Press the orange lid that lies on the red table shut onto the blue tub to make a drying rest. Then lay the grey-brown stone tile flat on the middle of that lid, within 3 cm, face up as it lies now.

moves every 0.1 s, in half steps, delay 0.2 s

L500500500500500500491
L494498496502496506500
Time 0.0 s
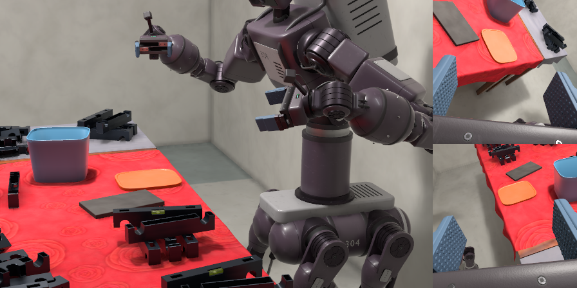C516 R450593844505513401400501495094e510630932 L529603674412523541528456586094e643621691

L484496493509492514482
L469492486517484525500
L457488478524474537478
L451484474528468545500
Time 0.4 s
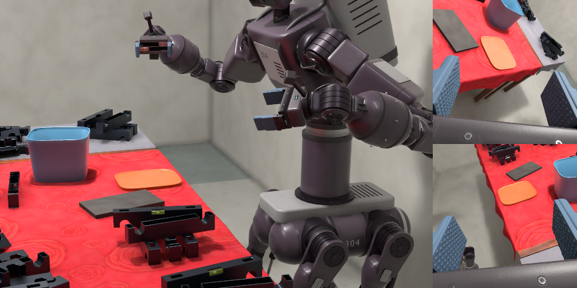C516 R450593844505513401400501495094e510630932 L527602673409516538527455585081e642624692

L449486477530468547489
L447498485534466542500
L446514497538462536490
L444530509542460530500
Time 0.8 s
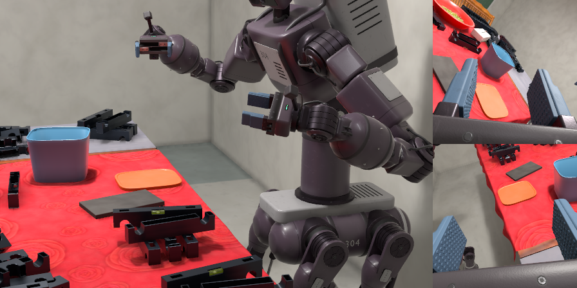C516 R450593844505514401400501495094e510630932 L517600669403481517525446580055e632641699

L445540517543460526488
L447544521541464520500
L453542524539470512500e493492474
L455544522538474506489
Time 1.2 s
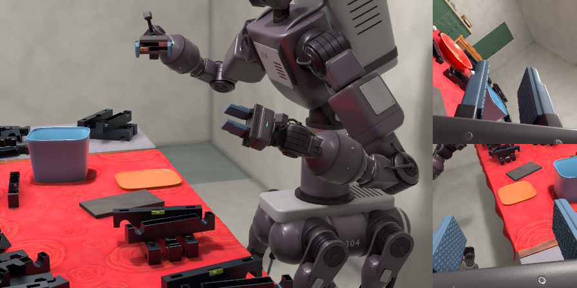C516 R450593844505514401400501495094e510630932 L505606670409462482517428567034e622654709

L447554527544474500500
L436564533552472493488
L426570542557476485500
L420570546557482479489
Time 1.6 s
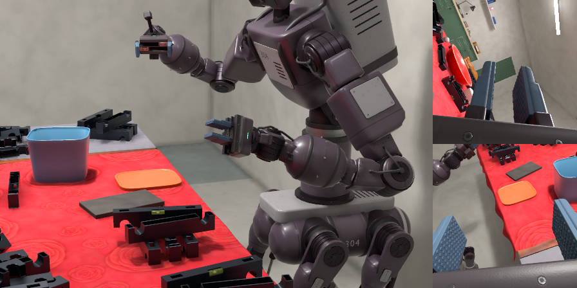C516 R450593844505514401400501495094e510630932 L495617676417469454508411545016e617654705

L419570552555492471500
L417568556554500465500
L423562568548506462500
L430554582542512460500
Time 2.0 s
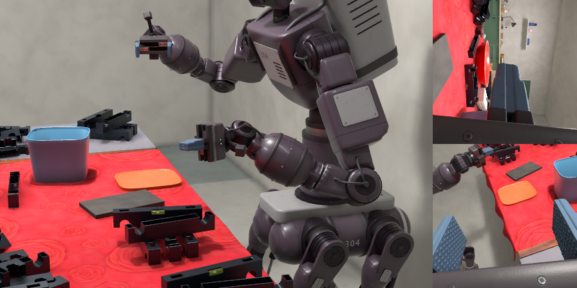C516 R450593844505513401400501495094e510630932 L478631687420504440489401508000e597661704

L445544599534520462500
L454536610528524463500
L462534616524526465500
L462532616522526465500
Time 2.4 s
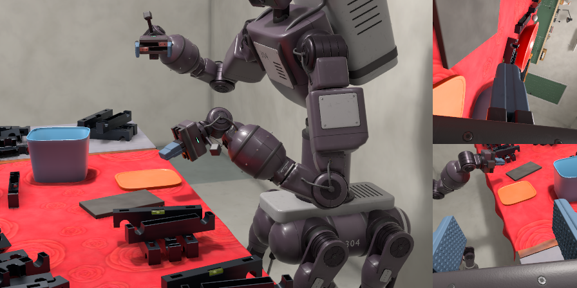C516 R450593844505514401400501495094e510630932 L465642705421541454462409484000e576664705

L465538598519522471500
L466540578513516481500
L469548552507510490500
L470548534
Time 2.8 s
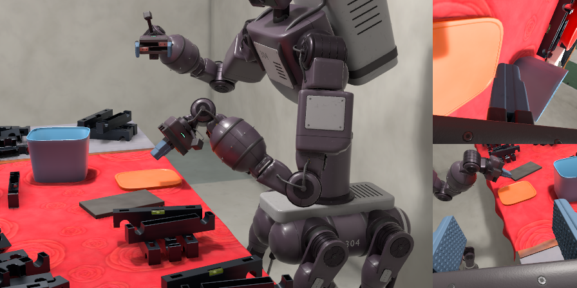C516 R450593844505513401400501495094e510630932 L458649727427563474440423480000e560666711

L475542519
L483530513
L490516506
hold
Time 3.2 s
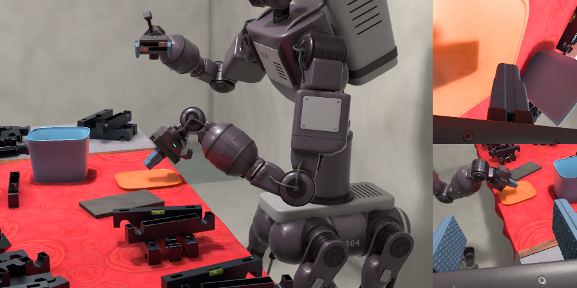C516 R450593844505513401400501495094e510630932 L452658733428566478437425480000e557666715

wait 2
L500502500
L500506500
L500512500
L500512498
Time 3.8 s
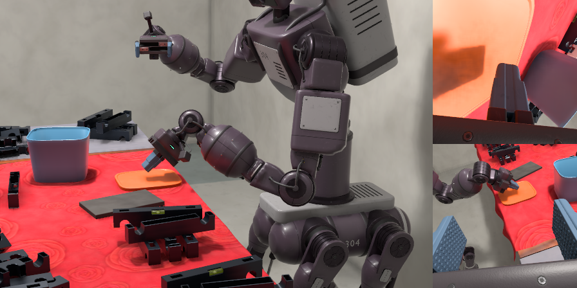C516 R450593844505513401400501495094e510630932 L451659734428566478437425480000e557667716

L500512498
L500512498
L500512500
L500512500
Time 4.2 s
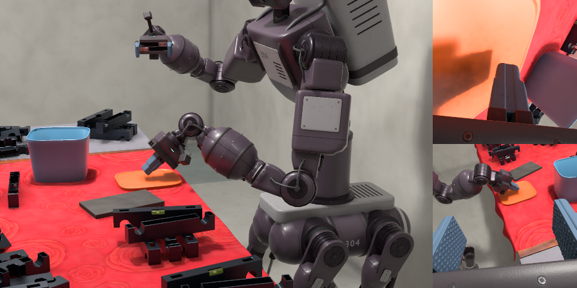C516 R450593844505513401400501495094e510630932 L451662734428566478437425480000e558667716

L500512500
L500512500
L500512500
L500500500
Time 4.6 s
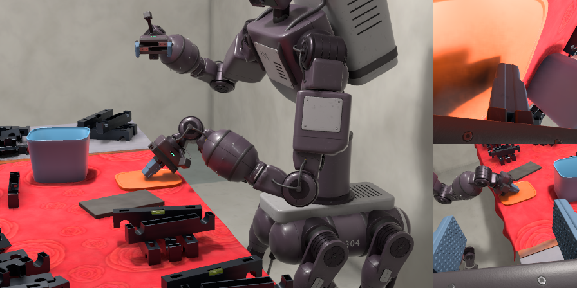C516 R450593844505513401400501495094e510630932 L451664734428566478437425480000e559667716

hold
hold
hold
hold
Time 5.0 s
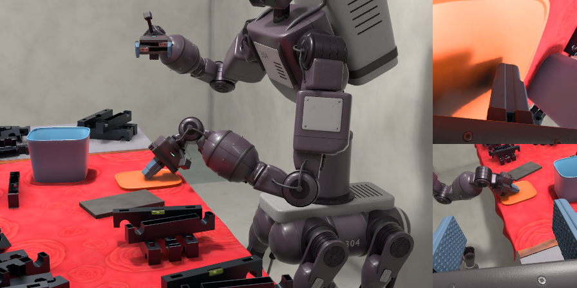C516 R450593844505514401400501495094e510630932 L451664734428566478437425480000e559667716

hold
L500504500
L500506500
L504506502
L512506505
L528506509
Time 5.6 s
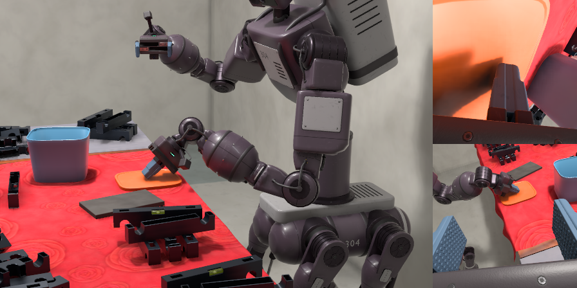C516 R450593844505513401400501495094e510630932 L451664734428566478437425480000e559667716

L541508514
L547508516
L547508516
L537508510
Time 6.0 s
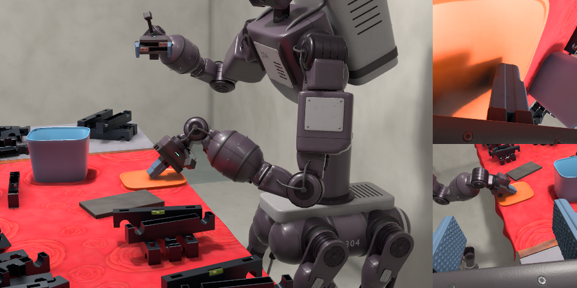C516 R450593844505513401400501495094e510630932 L456664735428565478438424480000e563668717

L524506507
L512500503
L508492504
L510482503
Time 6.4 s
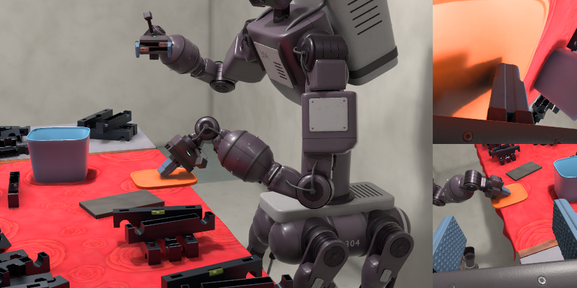C516 R450593844505513401400501495094e510630932 L463664737427565478438424480000e569669717

L514474505
L510482503
L504494502
hold
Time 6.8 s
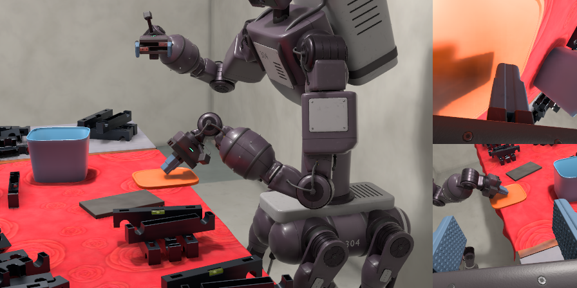C516 R450593844505513401400501495094e510630932 L465661738428566478437425480000e569669717

hold
L512500503498500506510
L526498509497500512513
L549498516493500520500
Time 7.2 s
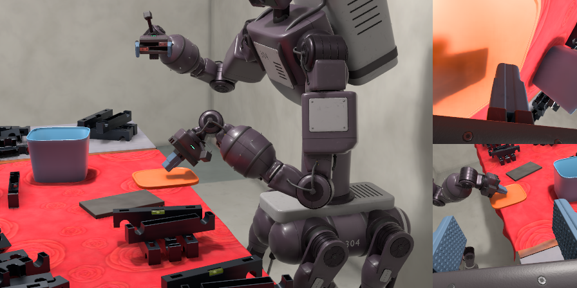C516 R450593844505513401400501495094e510630932 L465660738428566478437425480000e569669717

L563496521489500529520
L571498522490500533500
L571494522490500533507
L565498521490500533500
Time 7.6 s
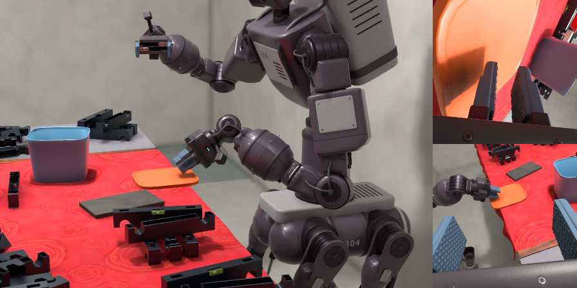C516 R450593844505513401400501495094e510630932 L476660741418552475450415485020e582669718

L557504519490500535505
L537514512490500535500
L516524507488500535505
L502530502488500533500
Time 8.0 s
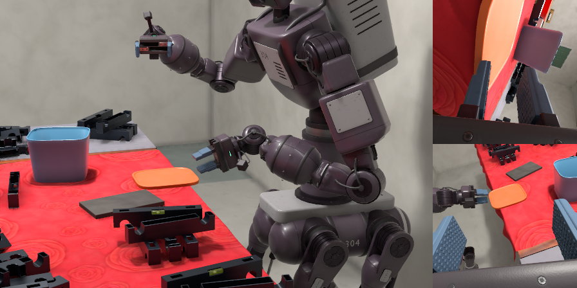C516 R450593844505513401400501495094e510630932 L489659745409529472472404491031e605665722

L500532500490502531500
L500526500491502524500
L500520500495500518500e507500512
Le503500510
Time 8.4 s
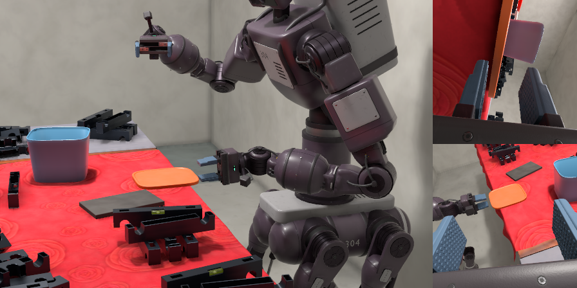C516 R450593844505513401400501495094e510630932 L490665746405506471494400498036e614663728

L500504500
hold
hold
L490500495498500500496
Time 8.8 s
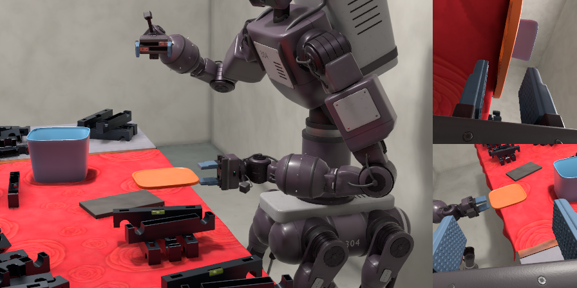C516 R450593844505513401400501495094e510630932 L490667746405500470500400500036e615663730

L482498491
L475498489
L478498491
L486498495502500500496
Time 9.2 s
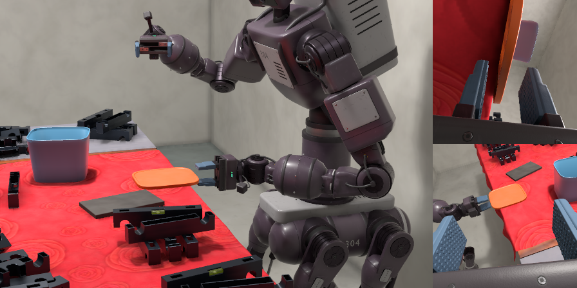C516 R450593844505513401400501495094e510630932 L487667745405500470500400500032e613664729

L494500496
hold
L500500500500500500496
hold
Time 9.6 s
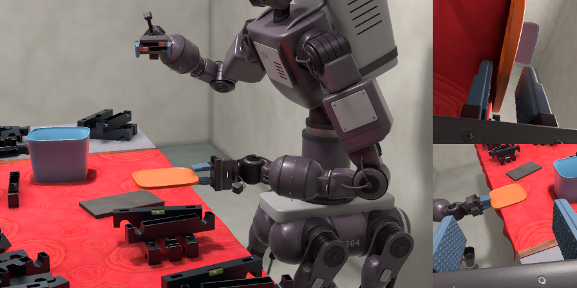C516 R450593844505513401400501495094e510630932 L485667744405500470500400500028e610665729

L500500500500500500496
L500500500
L500500500500500500496
hold
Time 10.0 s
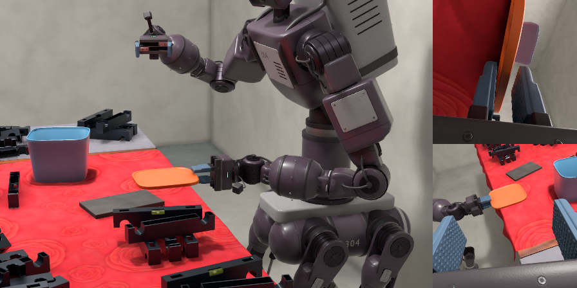C516 R450593844505513401400501495094e510630932 L485667744405500470500400500020e610665729

L500500500500500500496
hold
L500500500500500500497
hold
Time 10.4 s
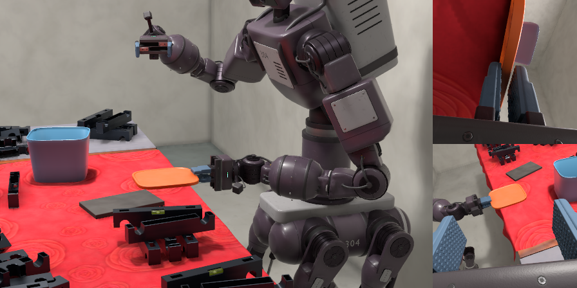C516 R450593844505513401400501495094e510630932 L485667744404500470500400500012e610665729

L500500500500500500497
hold
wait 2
L500488500
L496472500
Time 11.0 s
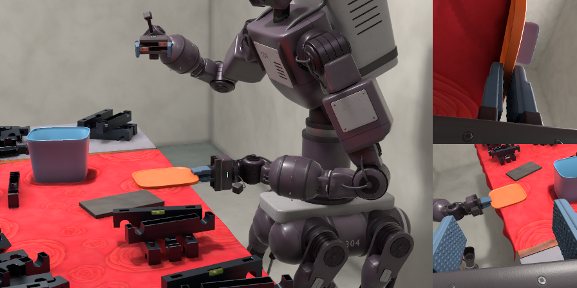C516 R450593844505513401400501495094e510630932 L485667744404500470500400500009e610665729

L490444501500502500500
L482422501500502498500e473508487
L476404501500502498500e455512474
L470400502500504498500e436514467
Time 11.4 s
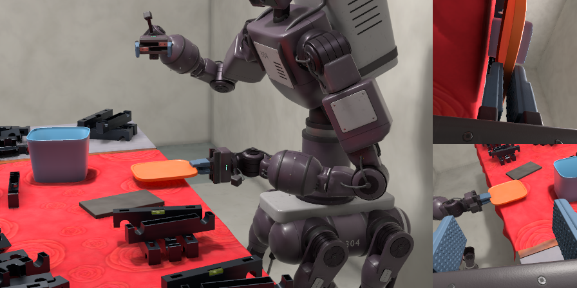C516 R450593844505513401400501495094e510630932 L483659744404500471500400499009e610665730

L460402500500506498500e416516462
L450408501500506496500e396514461
L442412501502506494500e380510464
L436416503502508494500e372502466
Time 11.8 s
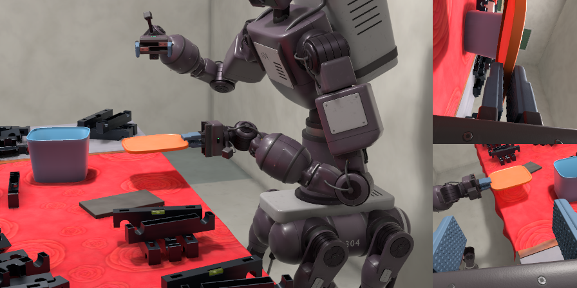C516 R450593844505513401400501495094e510630932 L476639744403502474498400500009e597668723

L428426504502508496500e370494471
L420442502500508494500e375486476
L410466503500510494500e387480480
L400486503502510494500e399476481
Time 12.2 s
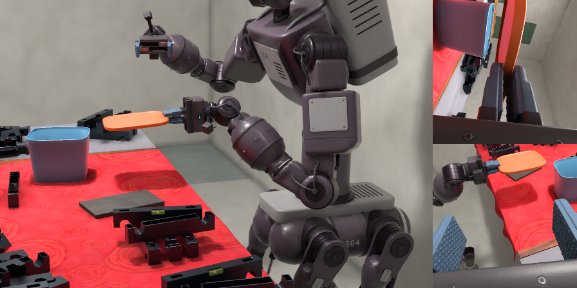C516 R450593844505513401400501495094e510630932 L462623745402506479494400499009e572669717

L394500501502510494500e407474485
L392502501502510492500
L394504503502510492500
L394504503502510494500
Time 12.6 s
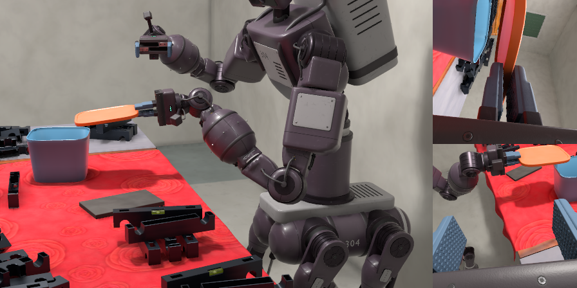C516 R450593844505513401400501495094e510630932 L441620745402511486489401499009e550664713

L404510503502510494500
L414514500
L428520502500504498500
L440524503
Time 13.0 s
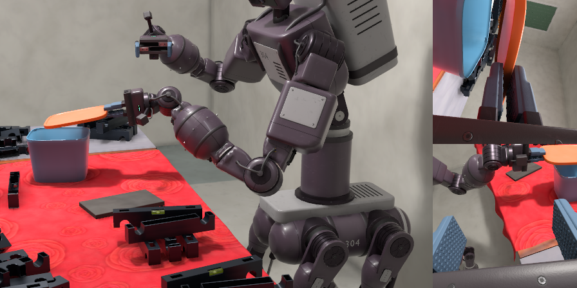C516 R450593844505513401400501495094e510630932 L421621746401516493484401499009e533657712

L456522500
L470514500
L486506499
L496504500
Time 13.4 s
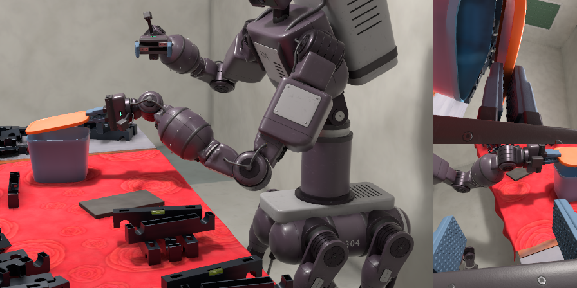C516 R450593844505513401400501495094e510630932 L409625746401516494484401499009e525653713

hold
hold
hold
L502504502
L502508504500500502500
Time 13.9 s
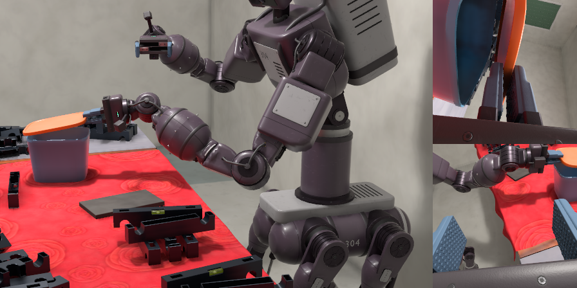C516 R450593844505513401400501495094e510630932 L408626746401516494484401499009e524653714

L502512504500500504500
L502512502
L500512500
L500510500
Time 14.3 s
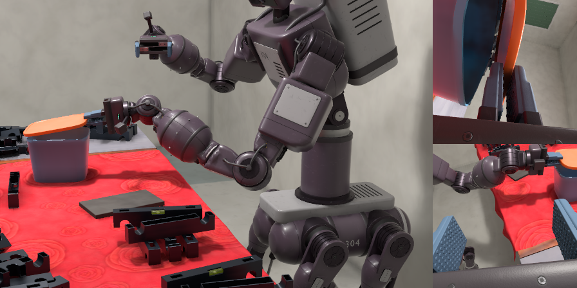C516 R450593844505513401400501495094e510630932 L408628747401514494486401499009e525654715

L500512500
L500514500
L500512500
L502506500
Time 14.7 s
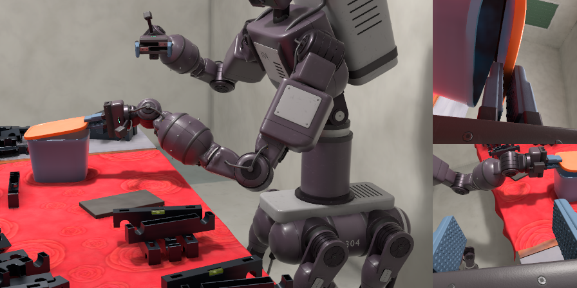C516 R450593844505513401400501495094e510630932 L409630747401514494486401499009e527655715

L504500500
L506498500
L510498499
L512500499500500500508
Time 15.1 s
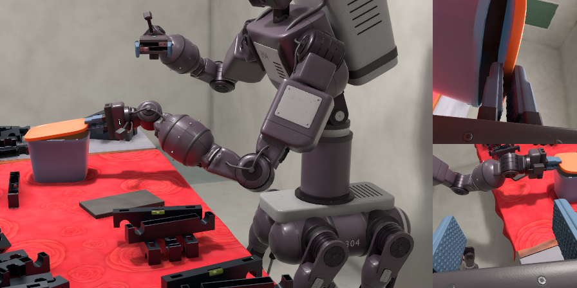C516 R450593844505513401400501495094e510630932 L409631747401514494486401499009e527655716

L510500501
hold
hold
hold
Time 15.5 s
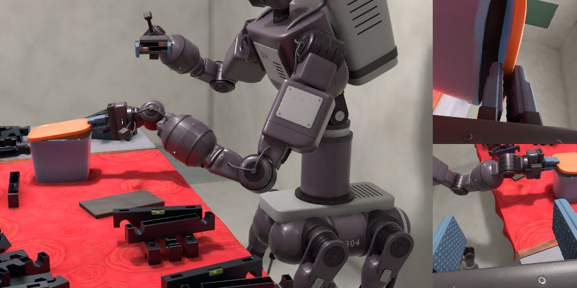C516 R450593844505513401400501495094e510630932 L411631747401514494486401499010e529656715

hold
L500496500
L502496500
L508498500
L510502499
L506502500
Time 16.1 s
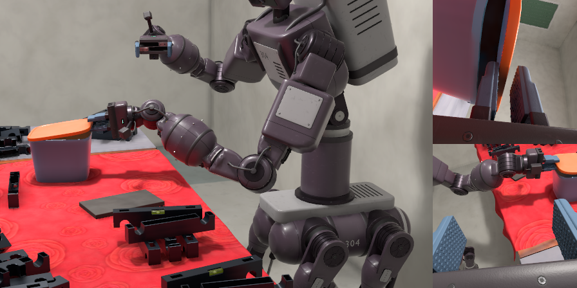C516 R450593844505513401400501495094e510630932 L411630747401514494486401499017e529656715

L502504500
L500510500
L502512502
L502512502
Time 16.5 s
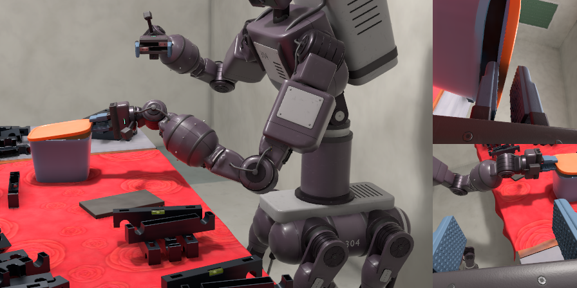C516 R450593844505513401400501495094e510630932 L412631747401514494486401499017e530657715

L502512500
L500512498
L500512500
L500512500
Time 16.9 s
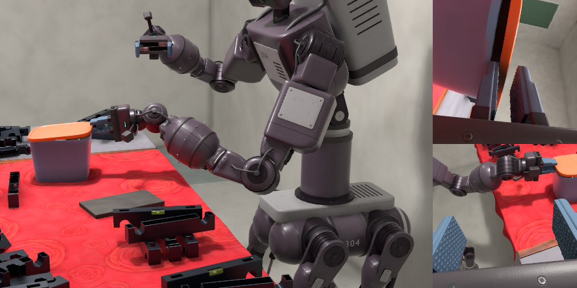C516 R450593844505513401400501495094e510630932 L413633747401514494486401499017e531657715

hold
L500504500
hold
hold
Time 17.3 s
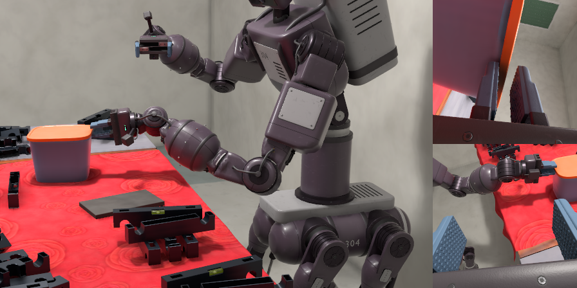C516 R450593844505513401400501495094e510630932 L413635747401514494486401499017e532658716

L512498499500500498497
L522490501500500496500
L526474501501500490496
L518460501501500480496
L494460500502500470500
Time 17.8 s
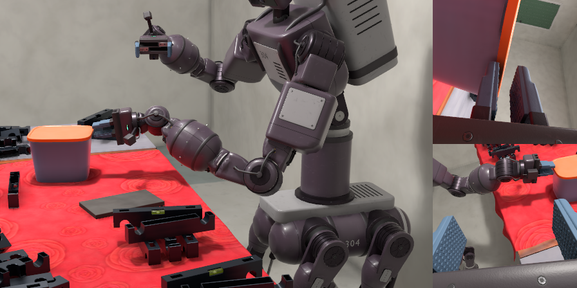C516 R450593844505513401400501495094e510630932 L415635747401515494485401499014e533658715

L468468500502500464497
L444482497502500462500
L432492495502500462497
L428498496502498464500
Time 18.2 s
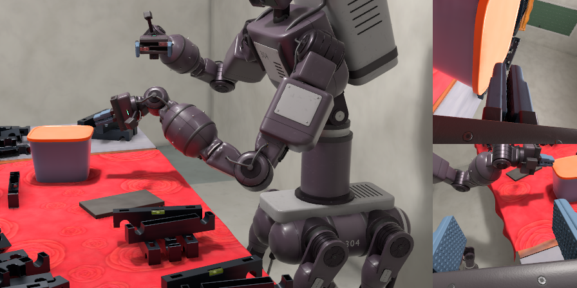C516 R450593844505513401400501495094e510630932 L414627747406533495467406498003e524652711

L430498498502500466500
L434506497503500474500
L440512495501500482500
L452520494
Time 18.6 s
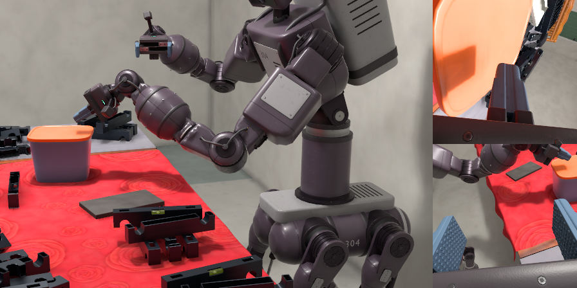C516 R450593844505513401400501495094e510630932 L400627747418556495444417497000e507639714

L464516498
L482510499
hold
hold
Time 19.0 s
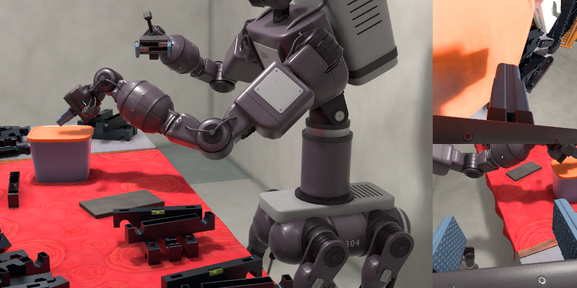C516 R450593844505513401400501495094e510630932 L390630746423563495437422496000e500632717

hold
L500502500
L500506500
L502510500
L502514498
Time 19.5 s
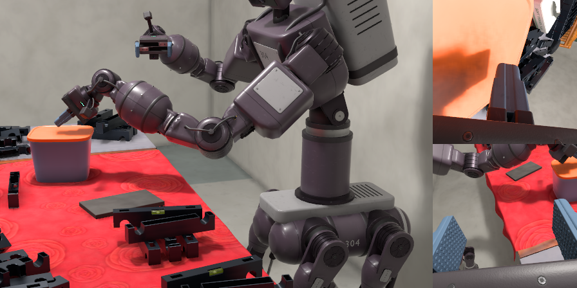C516 R450593844505513401400501495094e510630932 L389630746422563495437422497000e499632718

L500512500
L500512500
L500512500
L500512500
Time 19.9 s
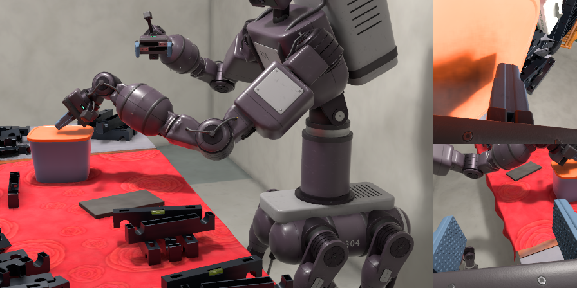C516 R450593844505513401400501495094e510630932 L389632746422563495437422496000e500633718

L500512500
L500512500
L500500500
hold
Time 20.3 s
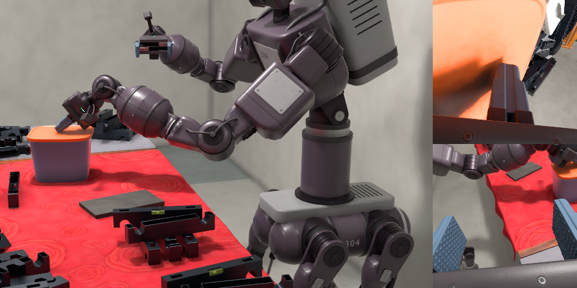C516 R450593844505513401400501495094e510630932 L389634746422562495438422496000e501633718

hold
hold
hold
hold
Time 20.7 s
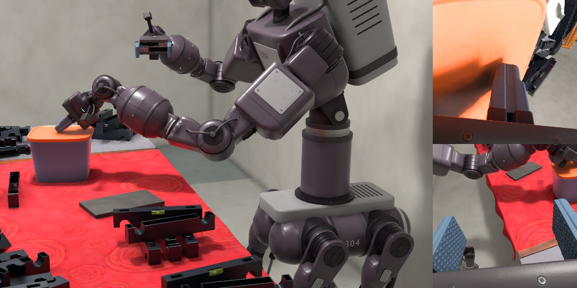C516 R450593844505513401400501495094e510630932 L389634746422563495438422496000e501633718

L500510500
L500518500
L500526500
L500532500
L500534500
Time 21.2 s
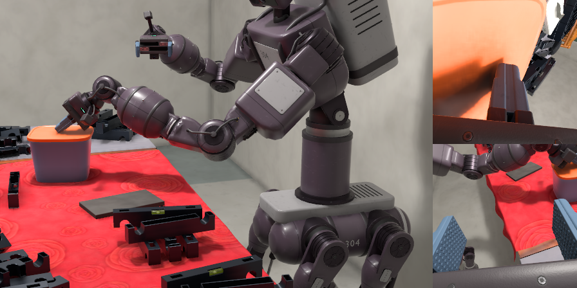C516 R450593844505513401400501495094e510630932 L389634746421562495438421496000e501633718

L500536500
L500536500
L500532500502500492500
L500518500
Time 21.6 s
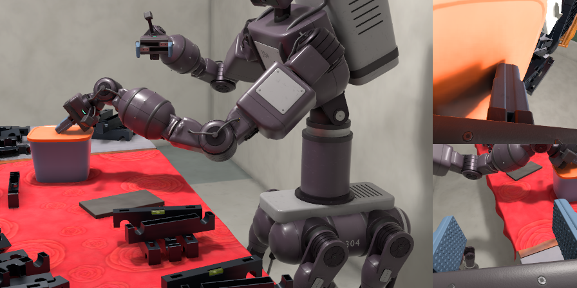C516 R450593844505514401400501495094e510630931 L389635746420560495440420497000e502634718

L500498500
L500478500
L500460500
L500458500
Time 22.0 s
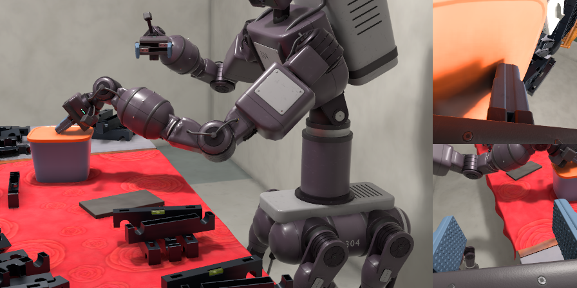C516 R450594844505514401400501495094e510630932 L389635746422562495438422496000e501634718

L502478502
hold
hold
hold
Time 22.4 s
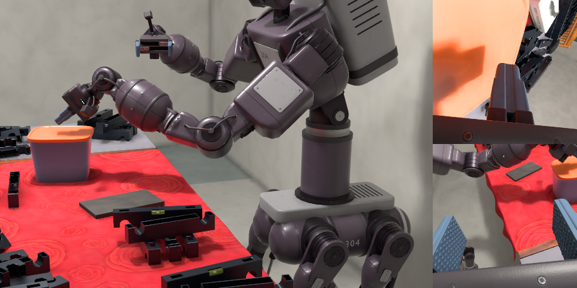C516 R450593844505513401400500495094e510630932 L389629746422563495437422496000e499631717

hold
L513504485500494500500
L530504466500488500500
L553502441500480500500
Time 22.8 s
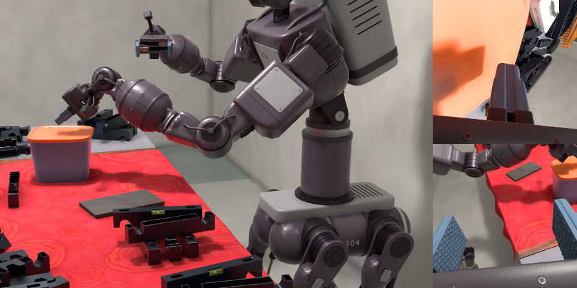C516 R450593844505513401400500495094e510630932 L389628746422563495437422496000e499631717

L568500426500476500500
L578504416502472498500
L580502412502470498500
L582500412500470500500
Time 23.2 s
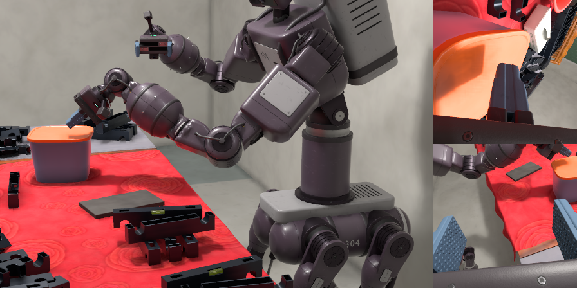C516 R450593844505513401400501495094e510630932 L401628733424563484438422487000e506636711

L582502414500470500500e558530465
L580512416500468500500e557530473
L574526420500466498500
L570544424500462498500
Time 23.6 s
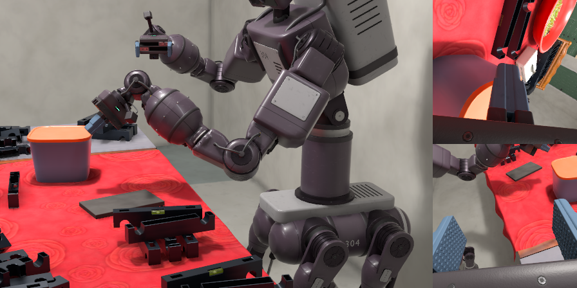C516 R450593844505513401400501495094e510630932 L417628716429563469442423474000e517642702

L565556431502460500500
L563564435500460500500
L561566437500462498500
L557566441500464498500
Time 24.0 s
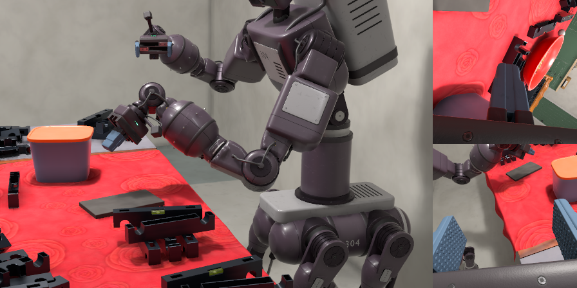C516 R450593844505513401400501495094e510630932 L431637701440564452451423459000e529649699

L550566449500470500500
L536566464500482500500
L523564477500492498500
L511552487
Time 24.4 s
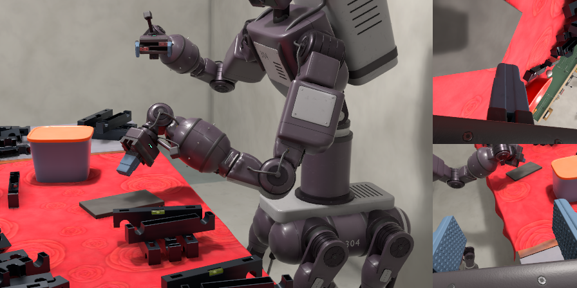C516 R450593844505513401400501495094e510630932 L442651689453564439461423449000e540654699

L508538492500498500500
L504520498
hold
hold
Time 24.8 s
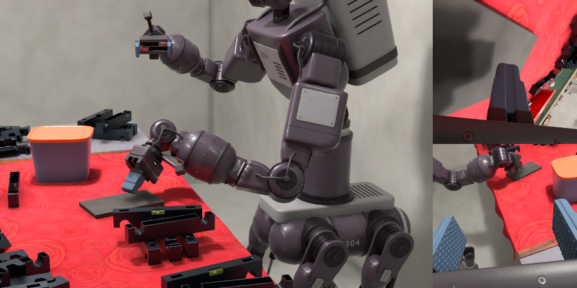C516 R450593844505513401400501495094e510630932 L445660686455564438462423448000e546657699

hold
L500502500
L500506498
L502510498
L502512500
L502512500
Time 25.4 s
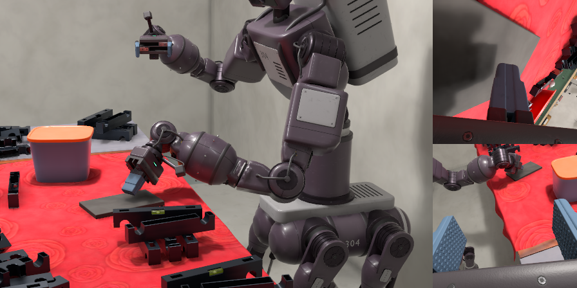C516 R450593844505513401400501495094e510630932 L445661686455564438462423448000e547657699

L500512500
L500512500
L500512502
L500512500
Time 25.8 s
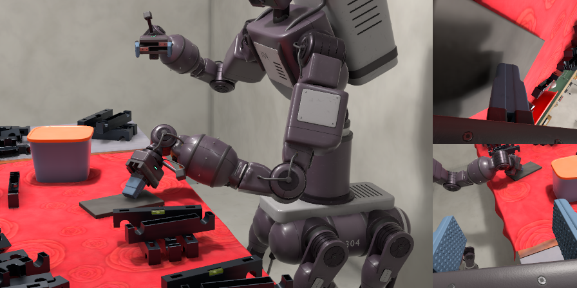C516 R450593844505513401400501495094e510630932 L445663686455564438462423448000e547658700

L500500500
hold
hold
hold
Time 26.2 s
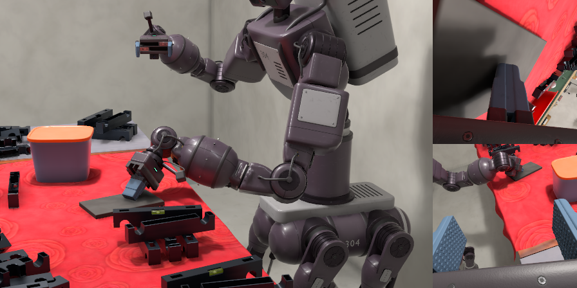C516 R450593844505513401400501495094e510630932 L445664686454564438462423448000e548658700

hold
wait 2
L500504500
L500508502
L508512510500502500500
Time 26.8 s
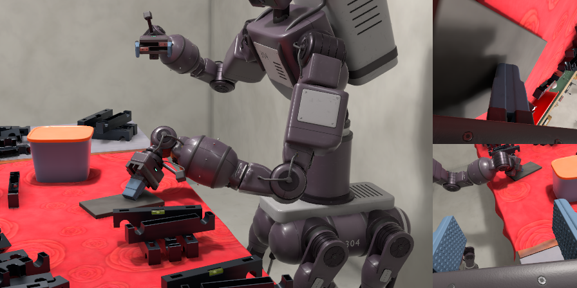C516 R450593844505513401400501495094e510630932 L445664686455564438462423448000e548658700

L519514519500504500500
L536514536502508498500
L549514550502510498500
L559514561502512498500
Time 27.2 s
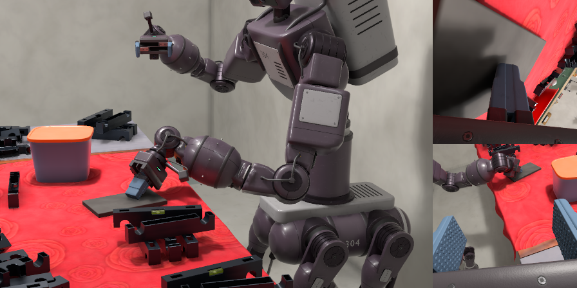C516 R450593844505513401400501495094e510630932 L448664689453563438462422450000e550658700

L565514567502512498500
L567514567504512496500
L568512569504514496500
L567512567502514496500
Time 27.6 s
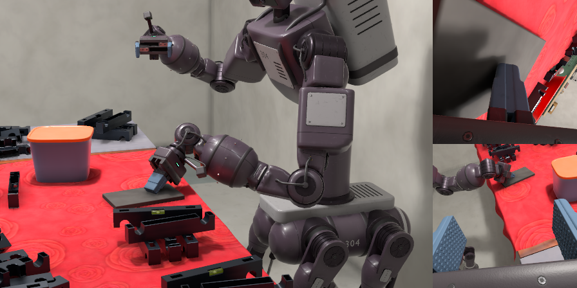C516 R450593844505513401400501495094e510630932 L460664701448563442458422454000e560662702

L565512565502512498500
L557512557502510498500
L549512550504508496500
L534510534
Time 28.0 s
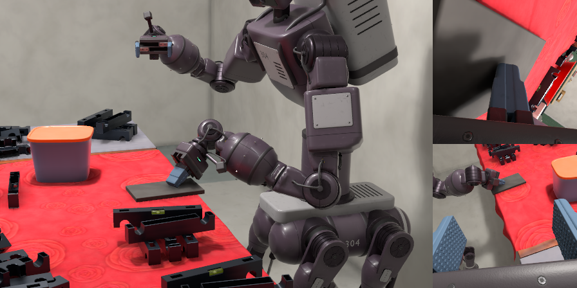C516 R450593844505513401400501495094e510630932 L473664714443563447454422457000e572664705

L521510521502502496500
L510510509502502498500
hold
hold
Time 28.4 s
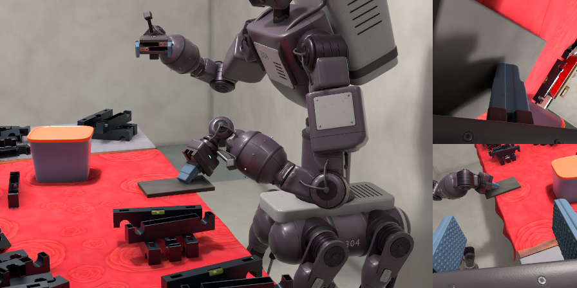C516 R450593844505513401400501495094e510630932 L479664720442563449452422458000e577665707

hold
L502502500
L504494502500502498510
L514484505496504504509
L529478511493510512513
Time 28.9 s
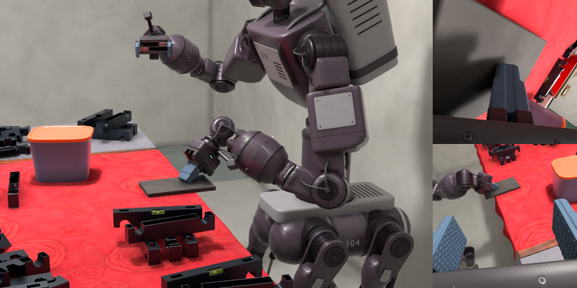C516 R450593844505513401400501495094e510630932 L479664720442564450452423458000e578665707

L545482516489516519500
L555490517485520523516
L559494519483520525500
L559494521483520525506
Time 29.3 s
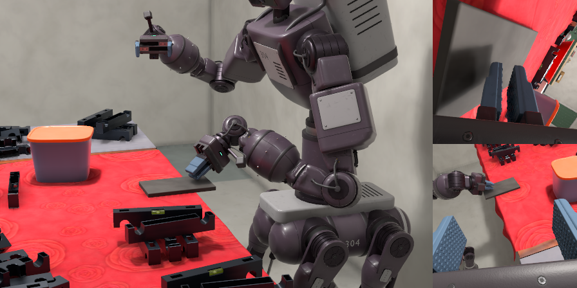C516 R450593844505513401400501495094e510630932 L486660723432555451456416467017e585664704

L555498521483520527500
L549502518483520527506
L531514512483518529500e561464481
L512524507484516531504
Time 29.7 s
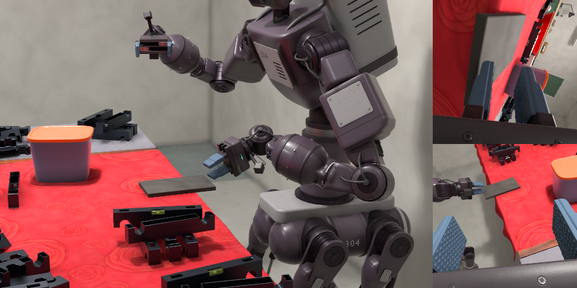C516 R450593844505513401400501495094e510630932 L498659727417535457470406483031e604657699

L502534504486514531500
L500534502488514531500
L498526502489510525500
L498520502493508516500
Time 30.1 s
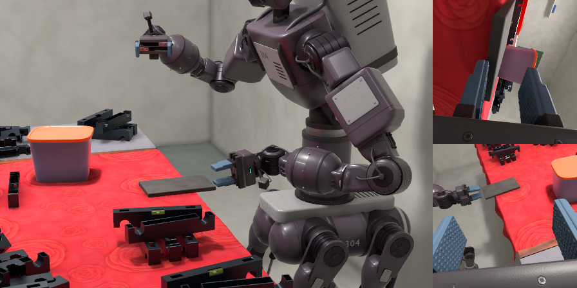C516 R450593844505513401400501495094e510630932 L500664728408512464489401495035e614651697

L500510502496504508500
L500504500
hold
hold
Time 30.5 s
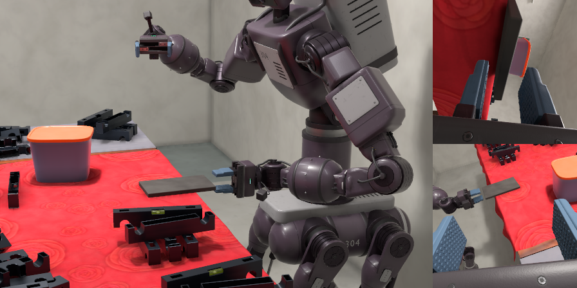C516 R450593844505513401400501495094e510630932 L500667728405500468500400500035e615651696

L492500496500500500497
L484498493500500500494
L473498489
L469498490500500500493
L471500489
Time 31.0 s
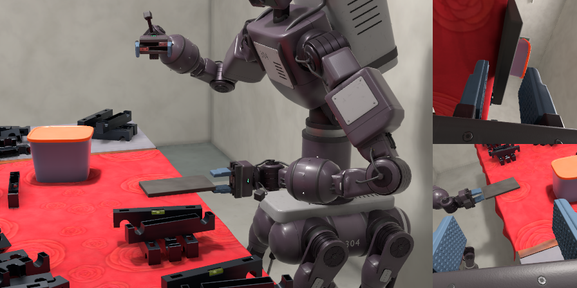C516 R450593844505513401400501495094e510630932 L498667728405500468500400500035e613651696

L480500491
L488500495
hold
hold
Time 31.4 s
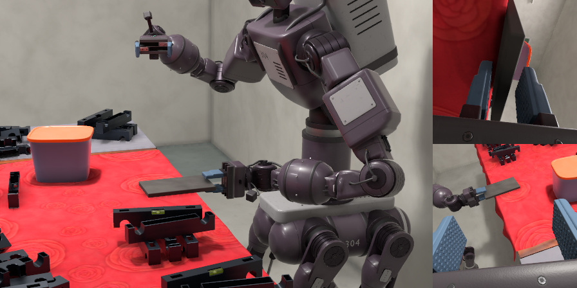C516 R450593844505513401400501495094e510630932 L493667726405500468500400500028e609653695

L500500500500500500472
hold
hold
hold
hold
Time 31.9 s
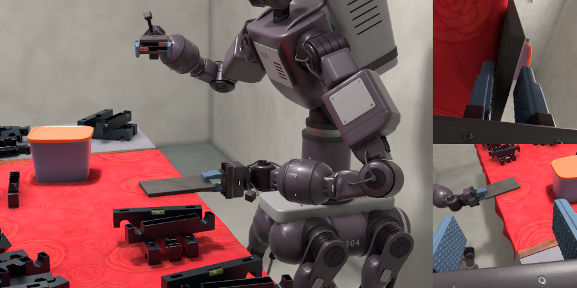C516 R450593844505513401400501495094e510630932 L492667726405500468500400500017e609653695

hold
hold
hold
L500488500
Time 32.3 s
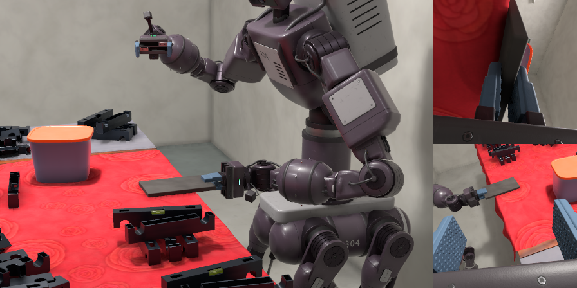C516 R450593844505513401400501495094e510630932 L492667726405501468499400500012e609653695

L498474500
L490448503e489498489
L484424505498502504500e477498483
L472406507498504506500e465500480
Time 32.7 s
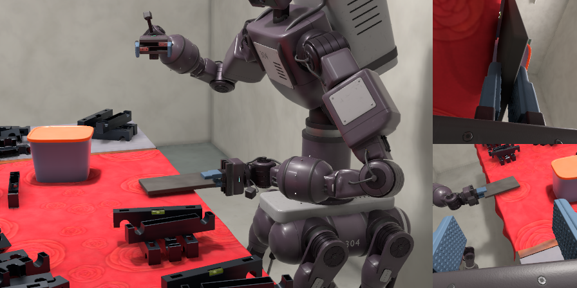C516 R450593844505513401400501495094e510630932 L492664726405502468498400499012e609653695

L464400510498504506500e449504479
L453398512498506506500e429508478
L445404515498508504500e413508478
L435410517498510504500e397508481
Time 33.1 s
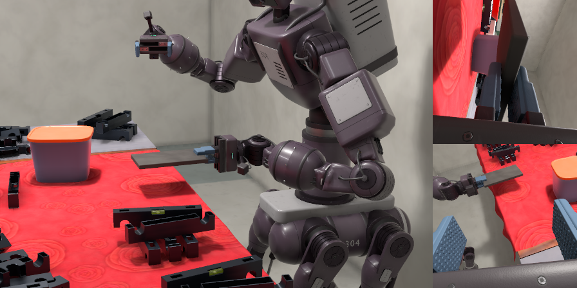C516 R450593844505513401400501495094e510630932 L486645727404501470499400500012e602653691

L427418522498510506500e387504484
L417436524498510506500
L409452525500510504500
L403474527500510504500
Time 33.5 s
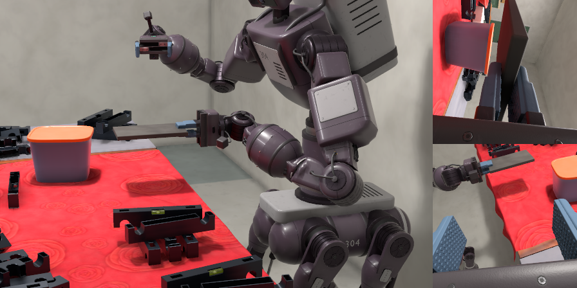C516 R450593844505513401400501495094e510630932 L472628731403500477499400500012e581654686

L397488527498512504500
L393498529498512504500
L393500529500512504500e409484515
L395502529500512504500e413484518
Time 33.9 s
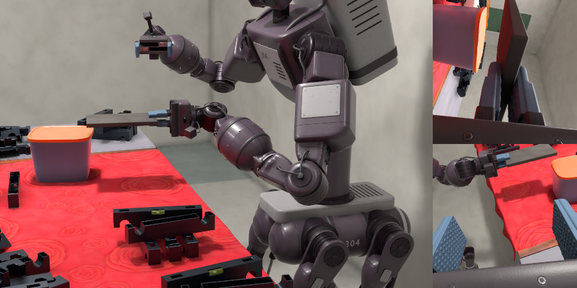C516 R450593844505513401400501495094e510630932 L451624737401500485500400500012e559653688

L397504527498510504500e421484522
L407510525500508502500e433490531
L419514522500506502500
L435518517
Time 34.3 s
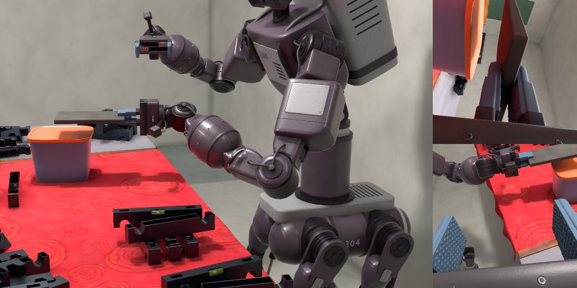C516 R450593844505514401400501495094e510630932 L430624743400499493501400500012e540650691

L447520513
L462518510
L476510507
L490506503
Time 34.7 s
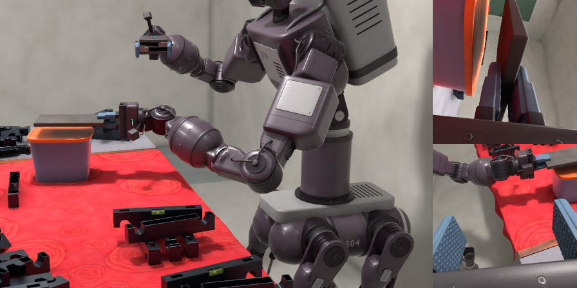C516 R450593844505514401400501495094e510630932 L417628746400500495500400500012e530648697

hold
hold
hold
L502498500500500504500
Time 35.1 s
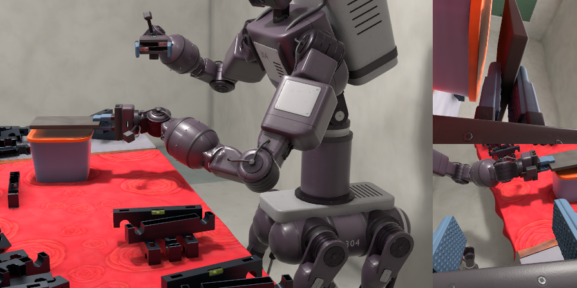C516 R450593844505513401400501495094e510630932 L415629747400500495500400500012e528648700

L502502500
L504506498
L504508498
L504508498
L502508500
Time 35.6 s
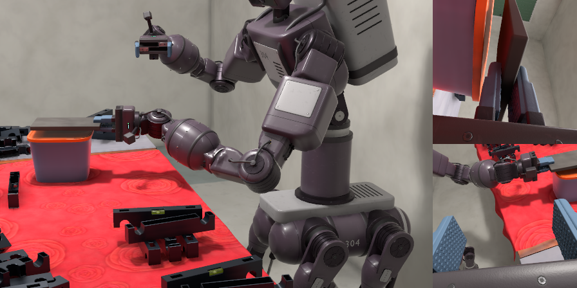C516 R450593844505513401400501495094e510630932 L415630747400500495500400500012e529649700

L500508500
L500508500
L500508500
L502510500
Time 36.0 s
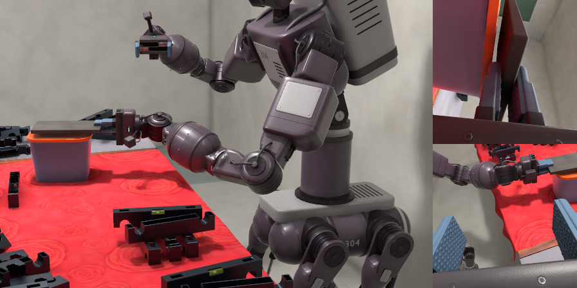C516 R450593844505513401400501495094e510630932 L415633747400500495500400500012e530650700

L500510500
L500510500
L500512500
L500498500
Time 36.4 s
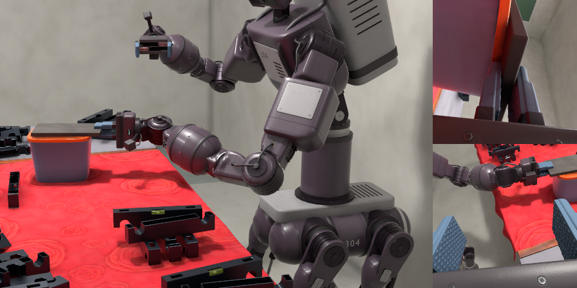C516 R450593844505513401400501495094e510630932 L415635747400499495501400499012e531651701

hold
hold
hold
hold
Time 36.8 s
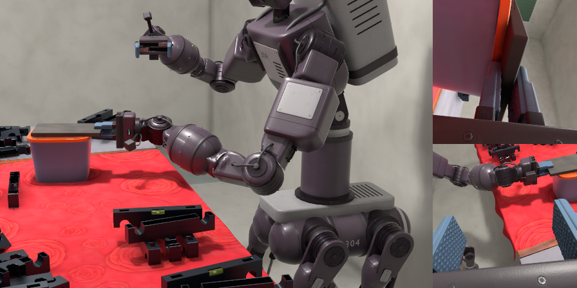C516 R450593844505514401400501495094e510630932 L415635747400499495501400499012e532651701

hold
L500500500498500500516
hold
hold
hold
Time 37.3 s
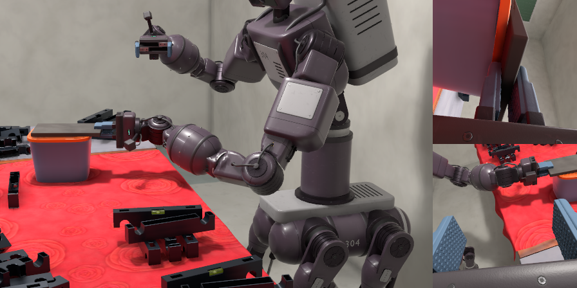C516 R450593844505513401400501495094e510630932 L415635747400500495500400500012e531651701

hold
hold
L508500500500500500506
L518500501
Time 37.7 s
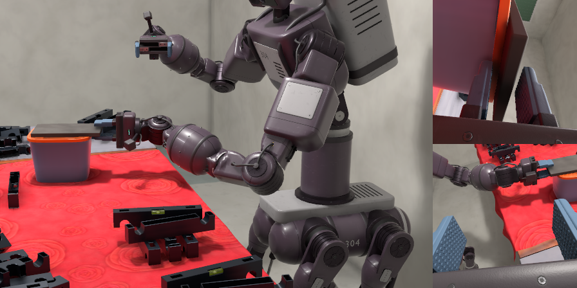C516 R450593844505513401400501495094e510630932 L415635747400499495501400500028e531651701

L536498502500500500509
L554496503
L566492503502500494518
L566480505501500486500
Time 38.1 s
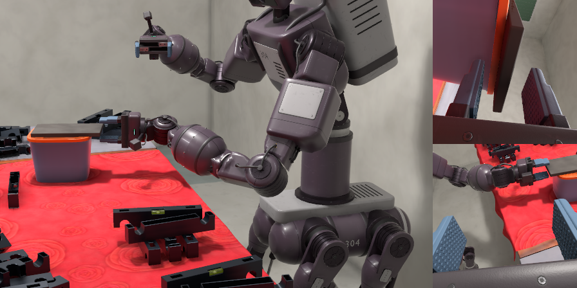C516 R450593844505513401400501495094e510630932 L420634747400500495500400500043e534652700

L562464503501498478522
L558454503502498470500e488466459
L556448503502500466519e474460461
L556448503502500466500e466462470
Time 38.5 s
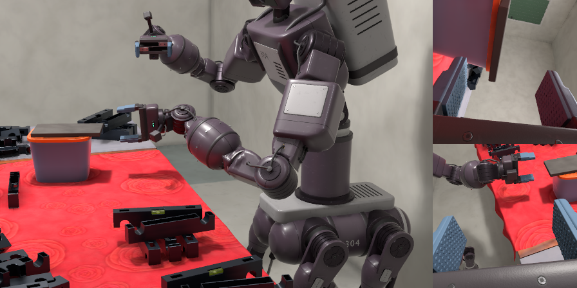C516 R450593844505513401400501495094e510630932 L434630748401511494489401499079e540652695

L552456503502500468500e469470482
L538464502501500476500
L524476503501500486500
L510492501500500494500
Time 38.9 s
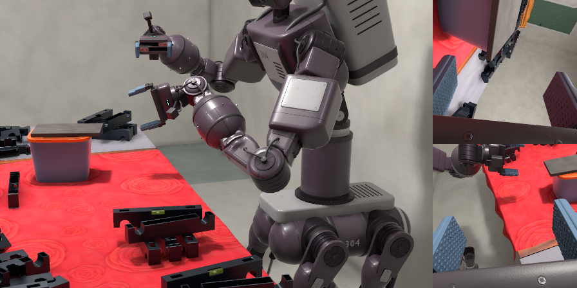C516 R450593844505513401400501495094e510630932 L445620748406533495467406498094e535644688

L500498500500500498500
hold
hold
hold
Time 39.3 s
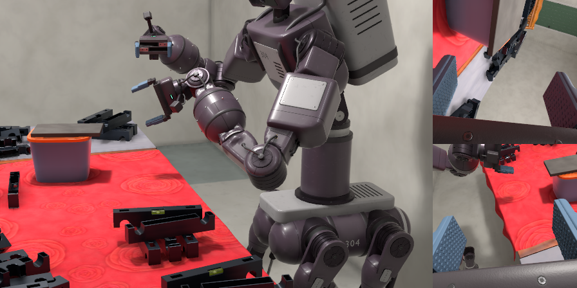C516 R450593844505513401400501495094e510630932 L447618748407537495463407498094e532643688

hold
hold
hold
hold
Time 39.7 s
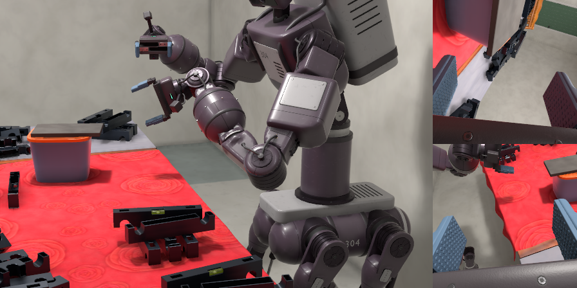C516 R450593844505513401400501495094e510630932 L447618748407537495463407498094e532643688

hold
hold
hold
hold
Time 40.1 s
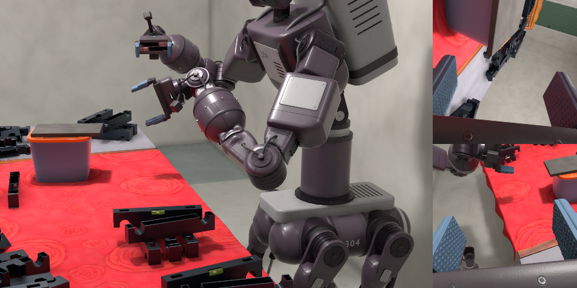C516 R450593844505513401400501495094e510630932 L447618748407537495463407498094e532643688

done
